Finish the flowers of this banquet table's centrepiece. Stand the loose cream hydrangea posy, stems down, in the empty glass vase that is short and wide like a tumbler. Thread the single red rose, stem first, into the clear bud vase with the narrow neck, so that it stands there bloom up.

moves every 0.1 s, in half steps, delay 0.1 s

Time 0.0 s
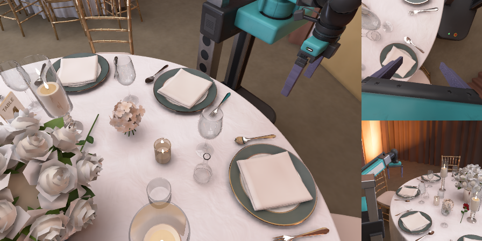C551 R595624390500600500577500564128e599561414

hold
R500502500
R500510500e500510500
R500520500e500522500
R500532500e500532500
R500540500e499538502
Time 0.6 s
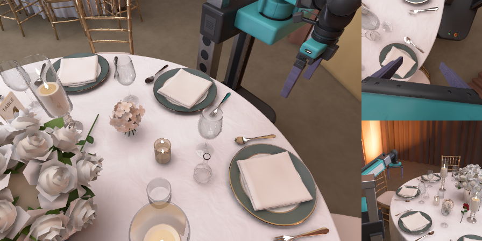C551 R595626390500600500577500564128e599563414

R500546500e499544502
R500548500e500548500
R501542498e500542500
R501544498e500544500
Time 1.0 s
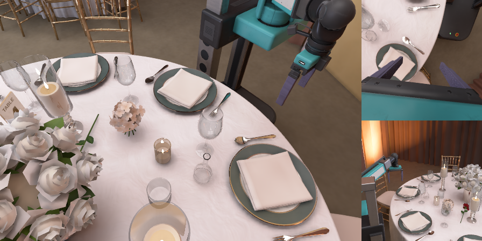C551 R595636390500600500577500564128e599573414

R500544500e500544500
R500540500e500540500
R500536500e500536500
R500534500e500534500
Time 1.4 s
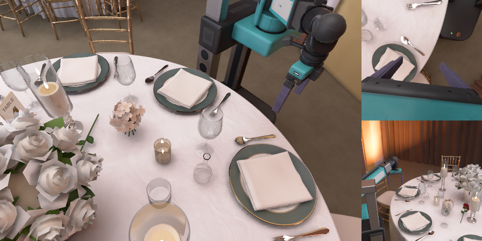C551 R595646390500600500577500564128e599584414

R500530500e500532500
R500536500e500538500
R500542500e500544500
R500544500e500544500
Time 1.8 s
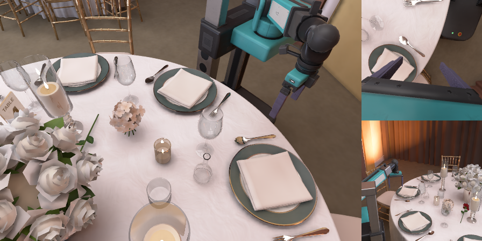C551 R595653390500600500577500564128e599592414

R500540500e500540500
R500536500e500538500
R500540500e500542500
R500544500e500544500
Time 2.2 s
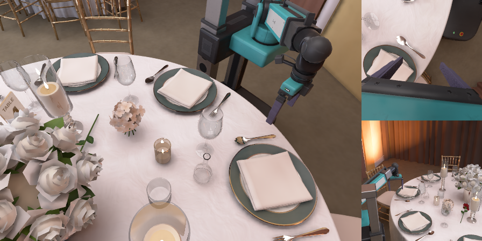C551 R595662390500600500577500564128e599600414

R500540500e500540500
R501536498e500536500
R501540498e500540500
R500542500e500544500
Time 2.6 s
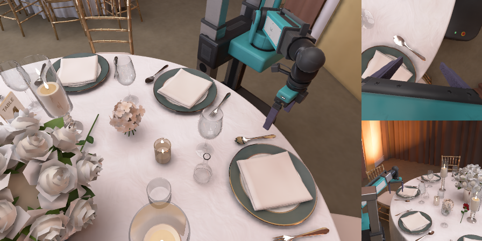C551 R595671390500600500577500564128e599609414

R500538500e500540500
R500528500e500530500
R500518500
hold
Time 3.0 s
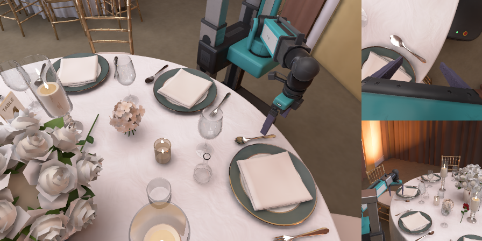C551 R595678390500600500577500564128e599615414

hold
hold
hold
R489502504501498503460
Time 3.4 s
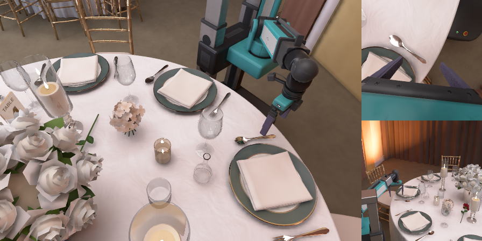C551 R595678390500600500577500564128e599616414

R477502507503496508460
R456500512504492515460
R439500517504488520500
R420500523506484525460
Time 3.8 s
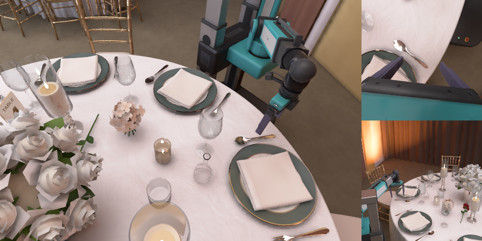C551 R586679393491600502573506568103e597616415

R407500526508484529500
R402500528509484531500
R400500527509482531500
R403500526509482531500
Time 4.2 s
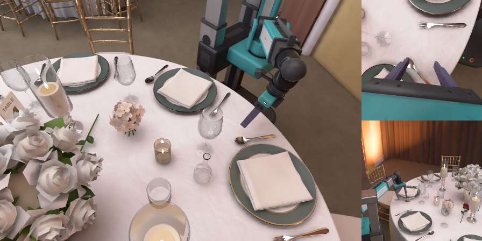C551 R566679399470595506561515578085e593619418

R404500525511482532500
R404500525511482532500
R406498524510482529500
R407498522510482529500
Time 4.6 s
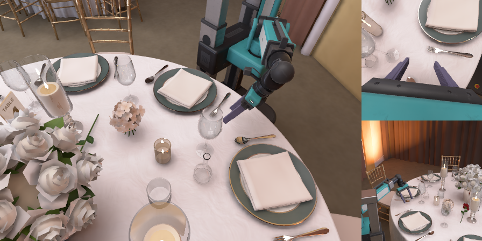C551 R548678404451587508548520585085e589623421

R409496518511482532500
R409496514511484532500
R410496512509484531500
R409494509509482531500
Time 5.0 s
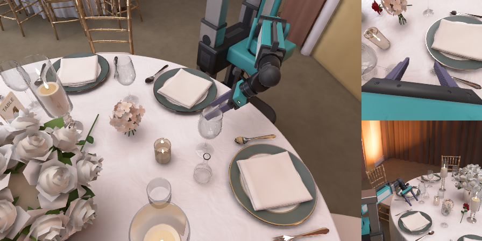C551 R526678408431572507531521593085e583632426

R411494506511482532500
R411496501511484532500
R411498497509484531500
R410500492509482531500
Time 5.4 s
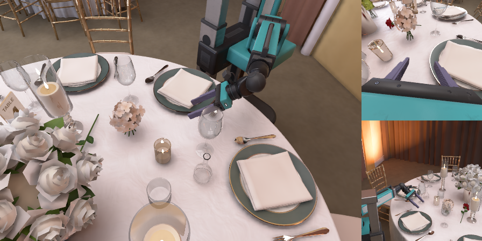C551 R507677409416555503515518597085e576641430

R411502486509482531500
R414502481509482531500
R414504476509482531500
R414506472510480529500
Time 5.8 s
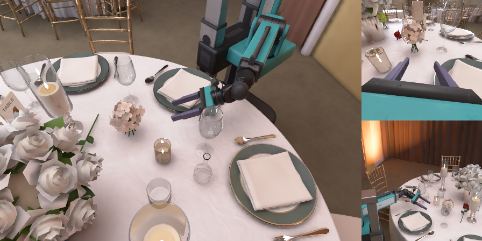C551 R488677406406535495499511599085e566653431

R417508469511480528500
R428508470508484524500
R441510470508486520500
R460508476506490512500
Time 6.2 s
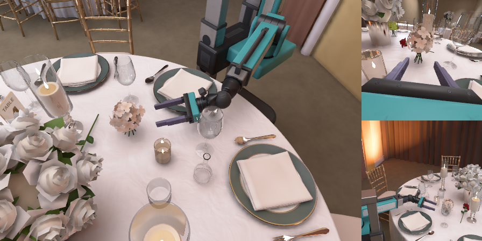C551 R474678401403520486487503599085e557661431

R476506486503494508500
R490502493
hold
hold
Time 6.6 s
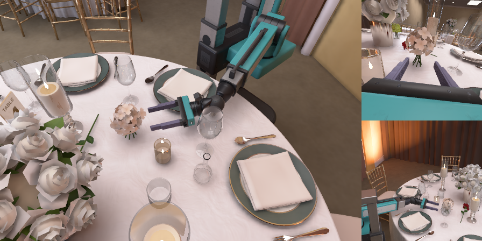C551 R469680398403515483483500599085e551666430

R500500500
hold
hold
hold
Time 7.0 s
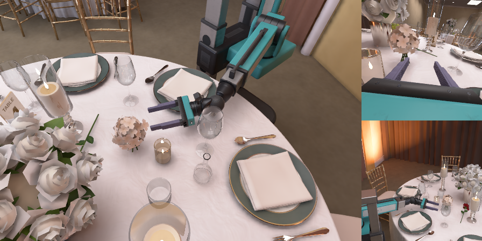C551 R469680398403516483483500599085e551666430

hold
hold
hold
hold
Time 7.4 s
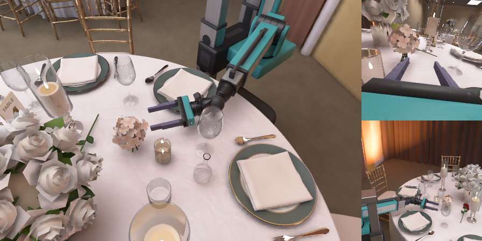C551 R469680398403516483483500599085e551666430

hold
R495502491500494500500
R489504481500488500500
R480508468500480500500
R475512455502470501500
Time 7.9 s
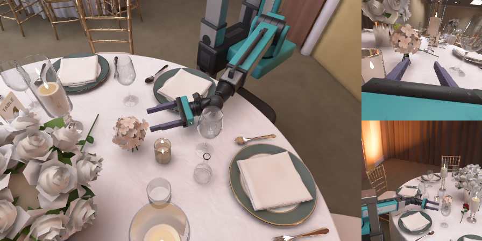C551 R468680396403516479479501598085e550666431

R472516447502464501500
R470516443500464500500
R462516441500466500500
R455514441500470500500
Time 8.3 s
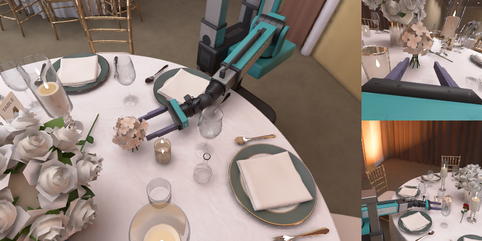C551 R462683386411515457457500590085e540669434

R447510443500480500500
R445506449500490500500
R448504457
R456502468500498500500
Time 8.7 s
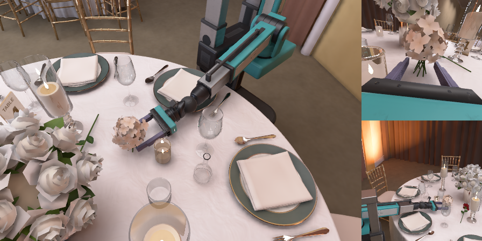C551 R451685374419516444443500582085e525671431

R468500478
R482498487
R492498494
hold
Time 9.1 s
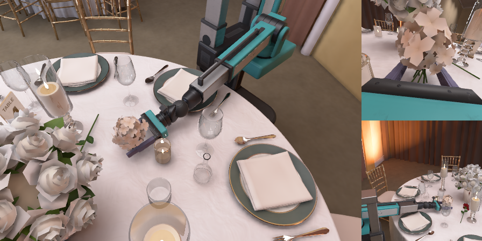C551 R443686368419516443443500582085e517671425

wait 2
R500500500500500500460
R500500500500500500460
R500500500500500500460
hold
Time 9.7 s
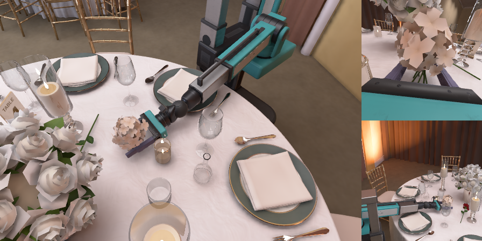C551 R443686368419516443443500582085e517671426

R500500500500500500460
R500500500500500500476
hold
hold
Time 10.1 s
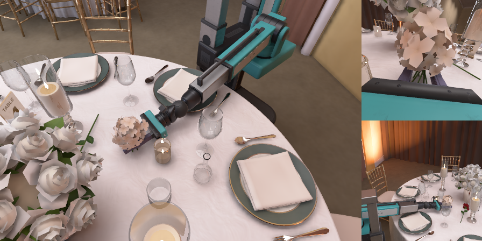C551 R443686368419516443443500582041e517671426

hold
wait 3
R500490500
R500478500
R500456500500502500500
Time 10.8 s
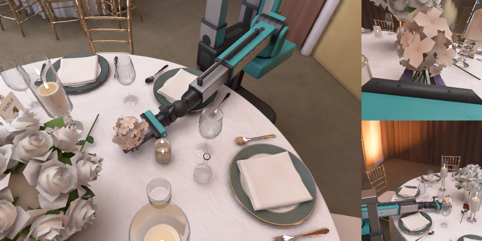C551 R443685368419516443443500582040e517671426

R498434499498504499500
R499414497498508495500
R502404496499510493500
R511402490499514488500
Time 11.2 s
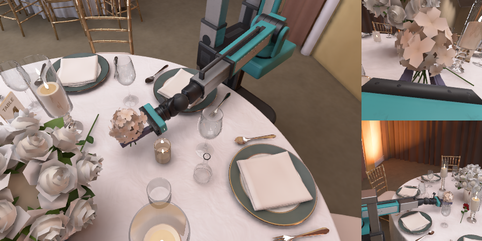C551 R443672368418516446445502584040e518659424

R523406480502516483500
R537416465503516479500
R545428453505514480500
R550442442508516484500
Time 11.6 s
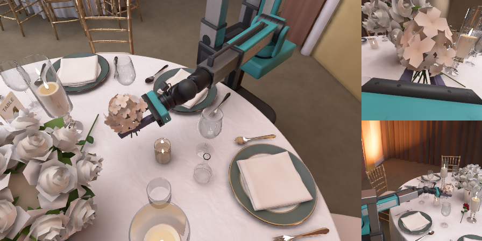C551 R447652364415527455455507589040e523636414

R551450431511520487500
R552456425510524494500
R548462423510526498500
R546474422510530503500
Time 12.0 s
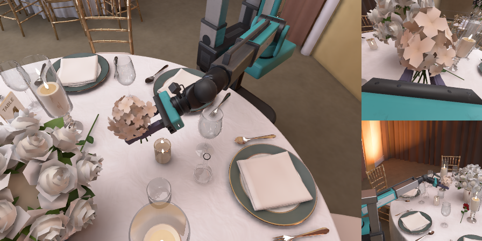C551 R458641350413538470469505595041e532620392

R544484423508532506500
R541500429507532512500
R536514435505530518500
R529532445501524525500
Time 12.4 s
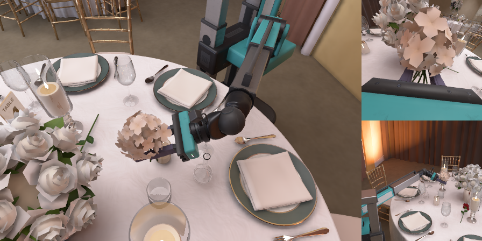C551 R468638332406534496494497600041e545621354

R518546458500516529500
R509560473497508530500
R504566482496502527500
R503562490497498521500
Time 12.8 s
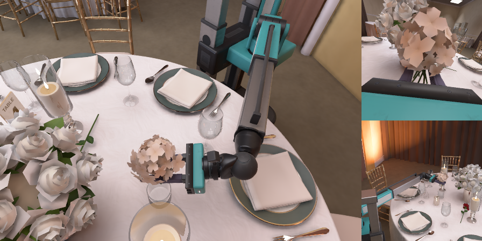C551 R471649324401514506506498600041e550644343

R501552494498496513500
R501538498
R500524500
R500510500498500499500
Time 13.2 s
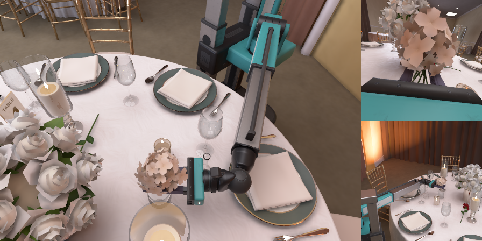C551 R472659323400506504504500600040e550654344

hold
R500498500500500500500
R500498500
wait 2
R500506500
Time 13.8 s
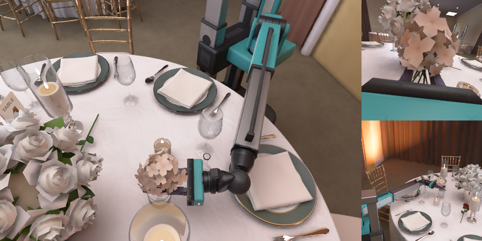C551 R472660323400506504504500600040e550655344

R500514500
R498526499
R498536499
R500542500
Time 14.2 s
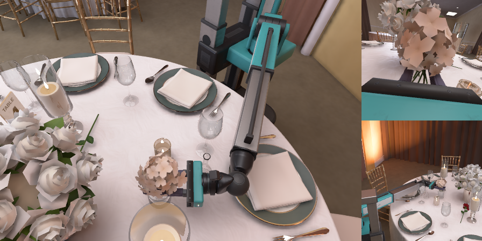C551 R471664323400506504504500600040e550658343

R500540500
R500528500
R499520502500500500500
R499510502
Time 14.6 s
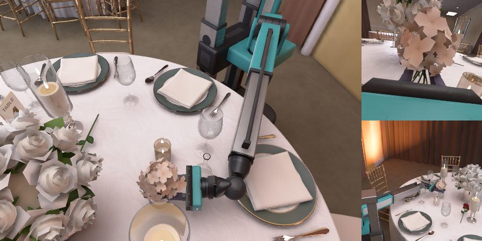C551 R471672323400505504504500600040e550666343

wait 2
R500498500500500500540
R500500500500500500540
R500500500500500500540
R501500498500500500540
R501498498500500500540
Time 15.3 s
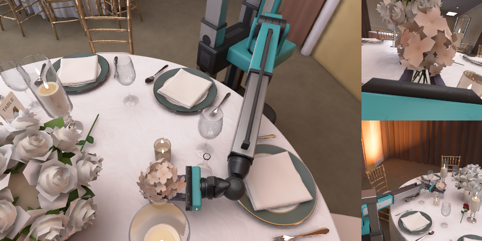C551 R471672323400505504504500600040e550667344

R500498500500500500540
hold
hold
hold
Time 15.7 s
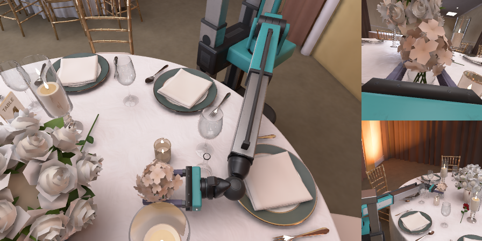C551 R471672323400505504504500600081e550666343

hold
hold
hold
hold
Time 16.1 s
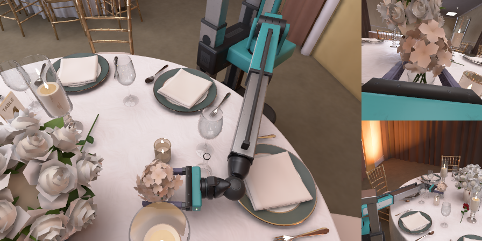C551 R471672323400505504504500600092e550666344

hold
hold
R503506499501500498500
R504512500500502496500
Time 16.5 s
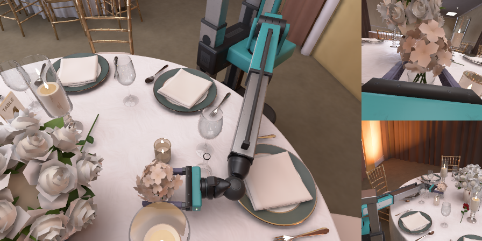C551 R471672323400505504504500600092e550666344

R509522500500504491500
R513530502500504487500
R517534502499504484500
R521532501499504484500
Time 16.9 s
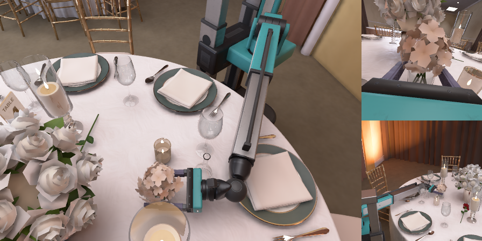C551 R473678323401513506506500600092e551667342

R534522499499504484500
R546510496499504484500
R558496495499502484500
R564488496500500487500
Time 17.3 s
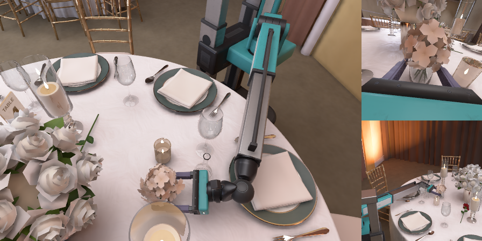C551 R480681323403523509509500600092e556664340

R571482495499500488500
R570480494499500488500
R555484496500500491500
R537488498
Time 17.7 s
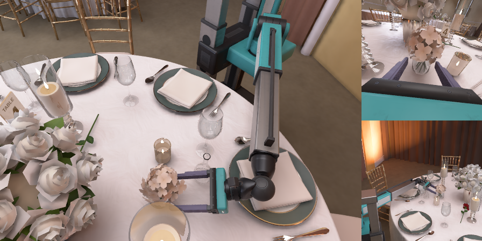C551 R496678321406533508509500600092e569654340

R518494500499502497500
R507498499
R501500498500500500500
hold
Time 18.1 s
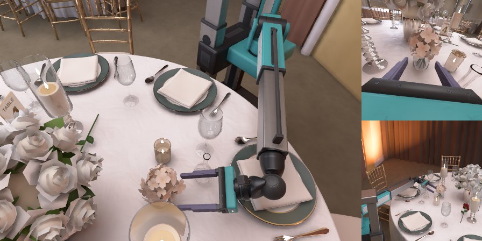C551 R499677321406534509509500600092e571652339

hold
hold
hold
R505492498496502498460
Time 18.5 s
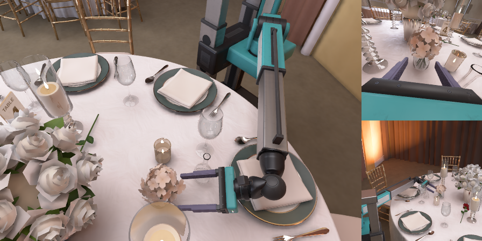C551 R499677321406534509509500600092e571653339

R511482496493502497460
R519466493485504495460
R523454493478508494500
R524442496473510491460
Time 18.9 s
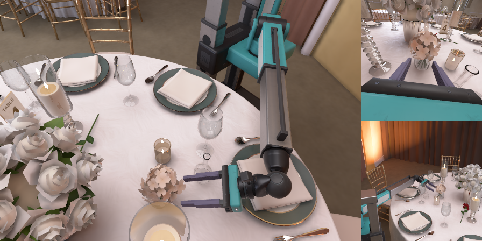C551 R502672320407537508512508599061e572648339

R519440502469512490468
R508438511468512489500
R496442518467514491500
R479448525467514491500
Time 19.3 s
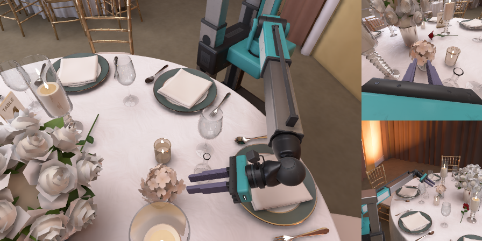C551 R505657322411546506523532592020e573628341

R466454533469514491500
R454460540469514491500
R443468544469514491500
R435476547469514491500
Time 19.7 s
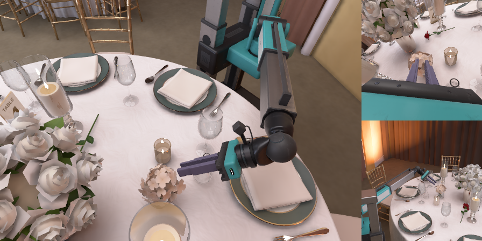C551 R497650328415552504533548581020e566619348

R430486548469516490500
R426496548469516490500
R421502549469514490500
R419512548469514490500
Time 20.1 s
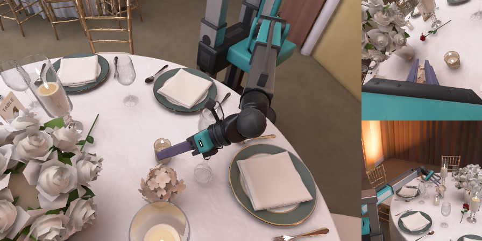C551 R482647339419559500545562564020e550612360

R416518546470516488500
R414526545470516488500
R414530545470514488500
R415536543470514488500
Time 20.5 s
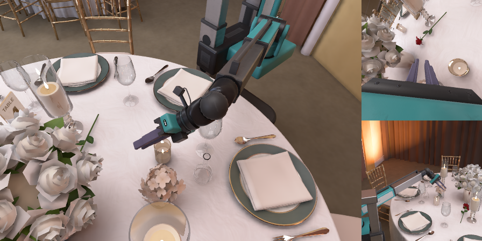C551 R462653350425565494558571540020e527612375

R414538541470514488500
R414542536469514490500
R415542534471514491500
R415544534471512491500
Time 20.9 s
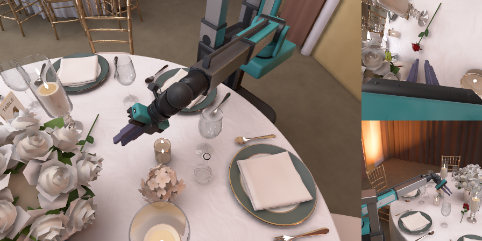C551 R446660358429569488566572520020e513616384

R415548534471512491500
R415548532472514493500
R421544531472514493500
R432540530477510493500
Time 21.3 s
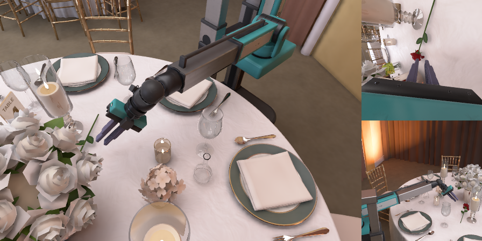C551 R427670365431570481572570498020e495624395

R443532526480508495500
R463522518487506498500
R477514511494504499500
R491504505496502500500
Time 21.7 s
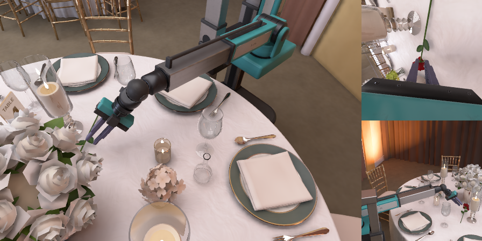C551 R417677370432569476573566485020e483630404

hold
R500500500500500500500
R500500500
hold
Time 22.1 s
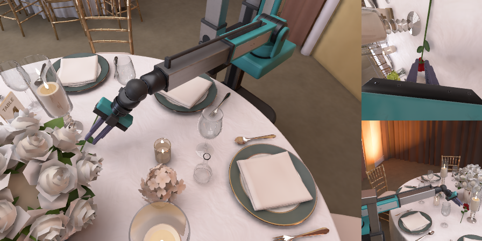C551 R416677370432569475573566484020e482631405

hold
R493506497
R485516495
R474528490
R467536486
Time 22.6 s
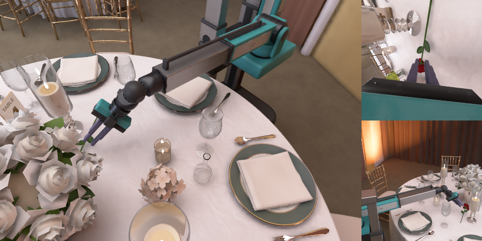C551 R414679370432569475573566484020e480633404

R463538484
R464534487
R470530488
R474528490
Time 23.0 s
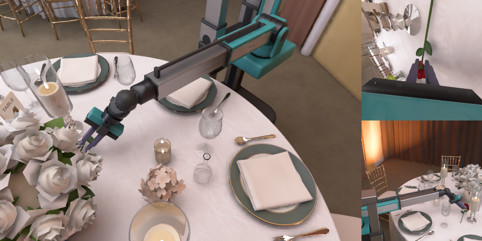C551 R406687367432569475573566484020e473639401

R481520493
R488510497
hold
hold
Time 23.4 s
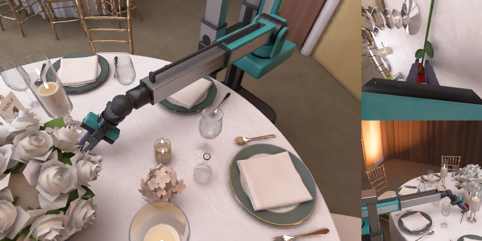C551 R402691365432569475573566484020e469643399

R500500500
hold
R500500500500500500480
hold
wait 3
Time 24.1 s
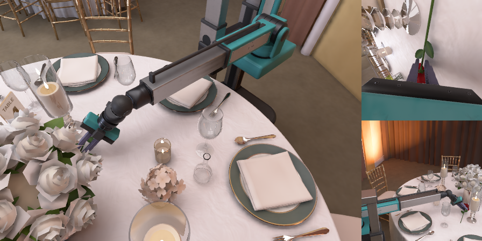C551 R402691365432569475573566484008e469643399

hold
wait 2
R500490500
R502478501
R505464507500504500500
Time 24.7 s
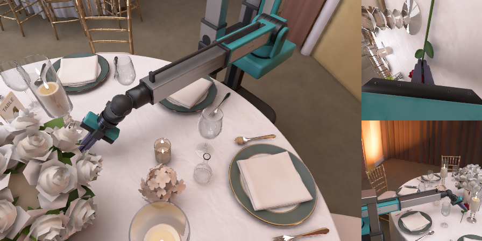C551 R402689366432569475573566484004e469643399

R511454514501510498500
R521454526499518497500
R529460536496526498500
R536470544496532500500
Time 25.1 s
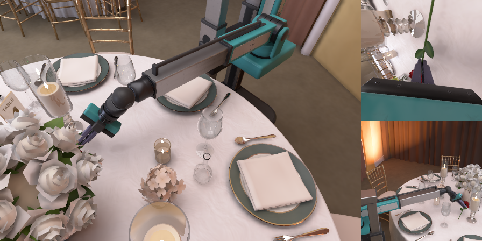C551 R406681370431570481572565477004e472635399

R542476547495536502500
R545472544493536505500
R550460535492534507500
R554446522488532512500
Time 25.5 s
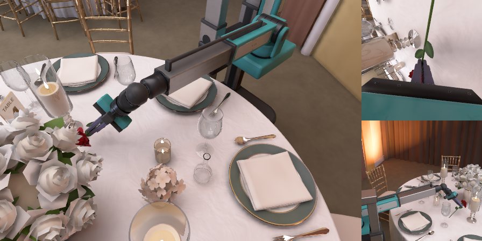C551 R416673380426567497560565454004e486629399

R557434510484530515500
R563426499481524517500
R564418491480520519500
R565414480479516521500
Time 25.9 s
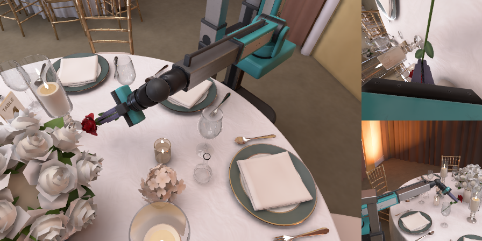C551 R428660380419559503544564437004e499624397

R566414474479514521500
R567416472479512521500
R568418470479510521500
R568418466481510522500
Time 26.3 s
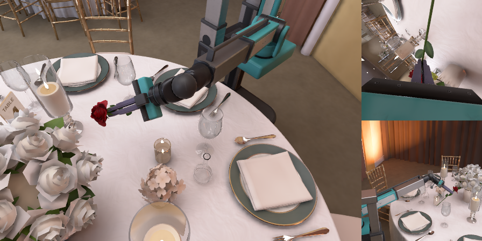C551 R442642375411546503528558424004e516616393

R569420462481510520500
R570422461481510520500
R572424461481510520500
R574428458482510523500
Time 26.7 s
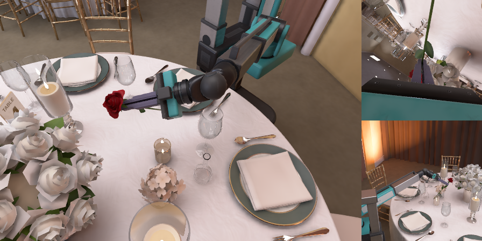C551 R457624367406533504514550414004e533609386

R575428456482510523500
R576430457482510523500
R576432457482510523500
R580436459481508522500
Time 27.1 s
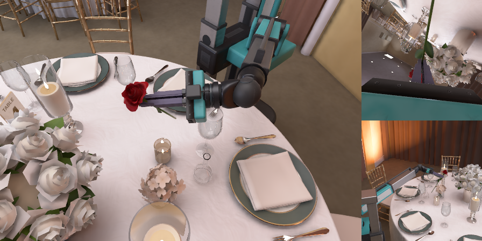C551 R473609358402518508500539408004e549604375

R584438460481508522500
R588444465482510524500
R591454468481512526500
R591468473481514526500
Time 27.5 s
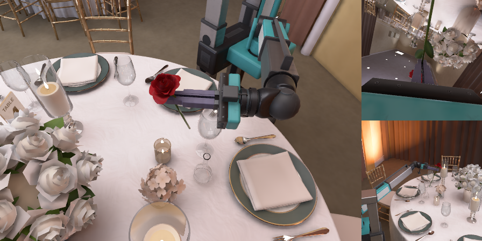C551 R494596349401500515486523404004e570602361

R590482479481516526500
R584502483482516527500
R575520487484514523500
R557532492489512519500
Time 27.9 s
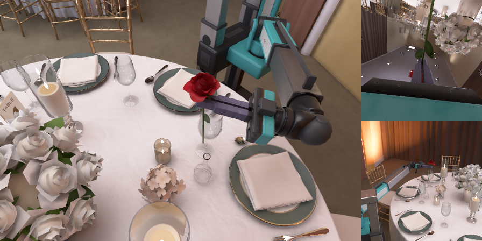C551 R510595345404486525474508404004e580608353

R539534497491508514500
R523528498
R512518499498502504500
R503508499
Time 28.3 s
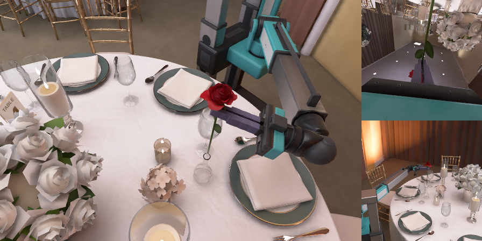C551 R517601344407480530469500405004e587619347

hold
hold
hold
R500504500
R499508502
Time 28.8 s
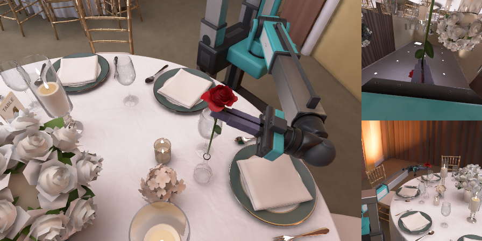C551 R518602344407479531469500405004e587621347

R499516502
R500520500
R500524500
R500526500
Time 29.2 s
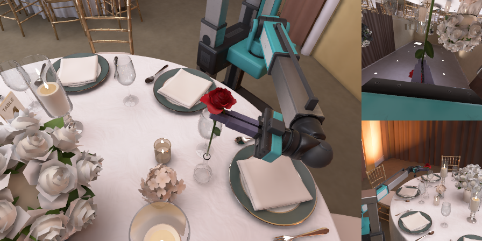C551 R517605344407479531469500405004e587623347

R500530500
R500534500
R500542500
R500554500
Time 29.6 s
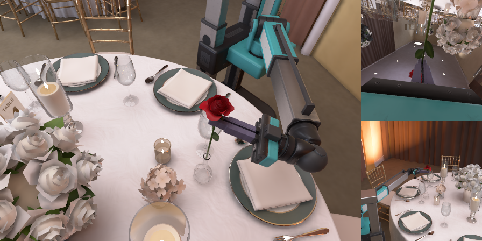C551 R517611344407479531469500405004e587629347

R500562500
R500568500
R500568500499500497500
R500566500
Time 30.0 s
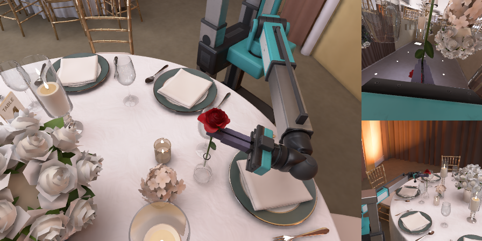C551 R517626344407479531469500405004e587643347

R500558500
R500548500
R500530500
R500516500
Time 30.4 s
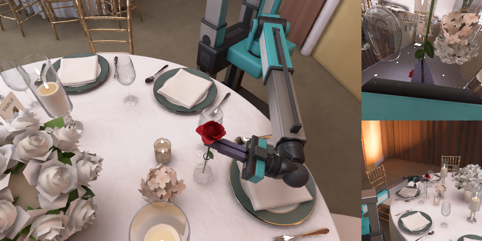C551 R517636344407480531469500405004e587651347

R500508500
hold
hold
hold
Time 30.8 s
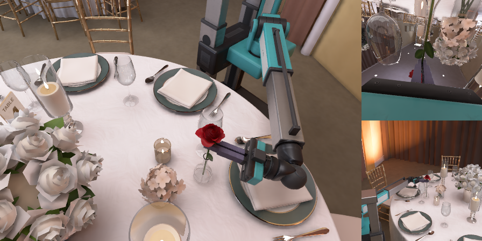C551 R517639344407480531469500405004e587653347

R500498500500500500540
R500500500500500500540
R500500500500500500540
R501500498500500500540
R500498500500500500540
R502500501502500501540
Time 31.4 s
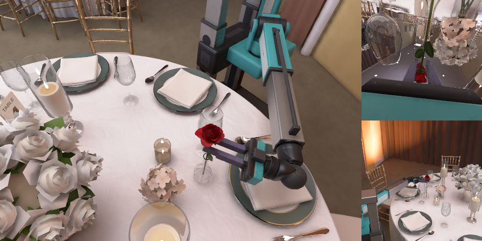C551 R517639344407480531469500405040e587653347

R500500500502500501540
R500500500500500500540
R500500500500500500533
hold
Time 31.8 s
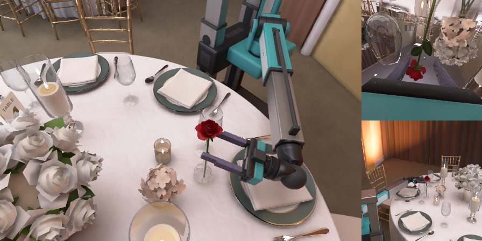C551 R517639344407480530469500405087e587653347

hold
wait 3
R508500497
R519500493
R534502490
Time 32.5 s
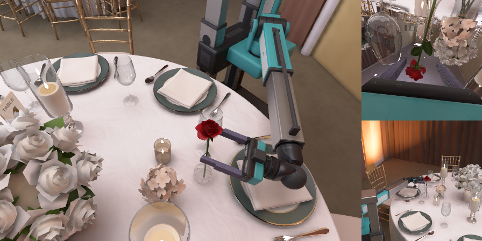C551 R518639344407479530469500405102e587653347

R546504487
R561506480
R569508478
R571508477
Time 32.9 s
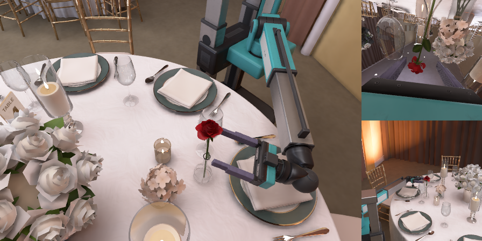C551 R527640341407479530469500405102e596654344

R570506478
R555504482
R537504489
R516502494
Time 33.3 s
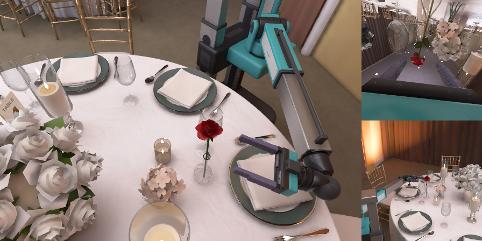C551 R541641336407479530469501405102e608655340

R505500498
hold
hold
hold
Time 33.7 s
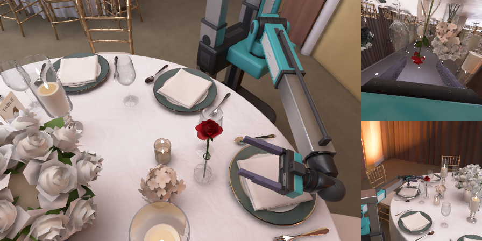C551 R544641335407479530469500405102e610655339

hold
hold
hold
hold
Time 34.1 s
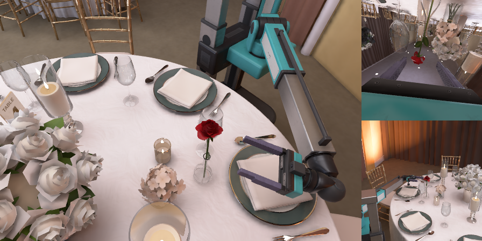C551 R544641335407479530469500405102e610655339

hold
hold
hold
hold
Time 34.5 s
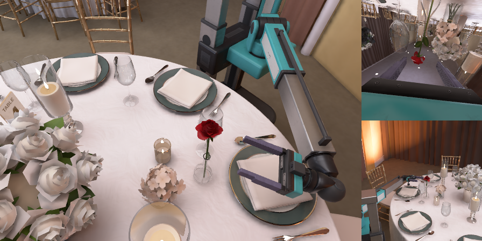C551 R544641335407479530469500405102e610655339

done
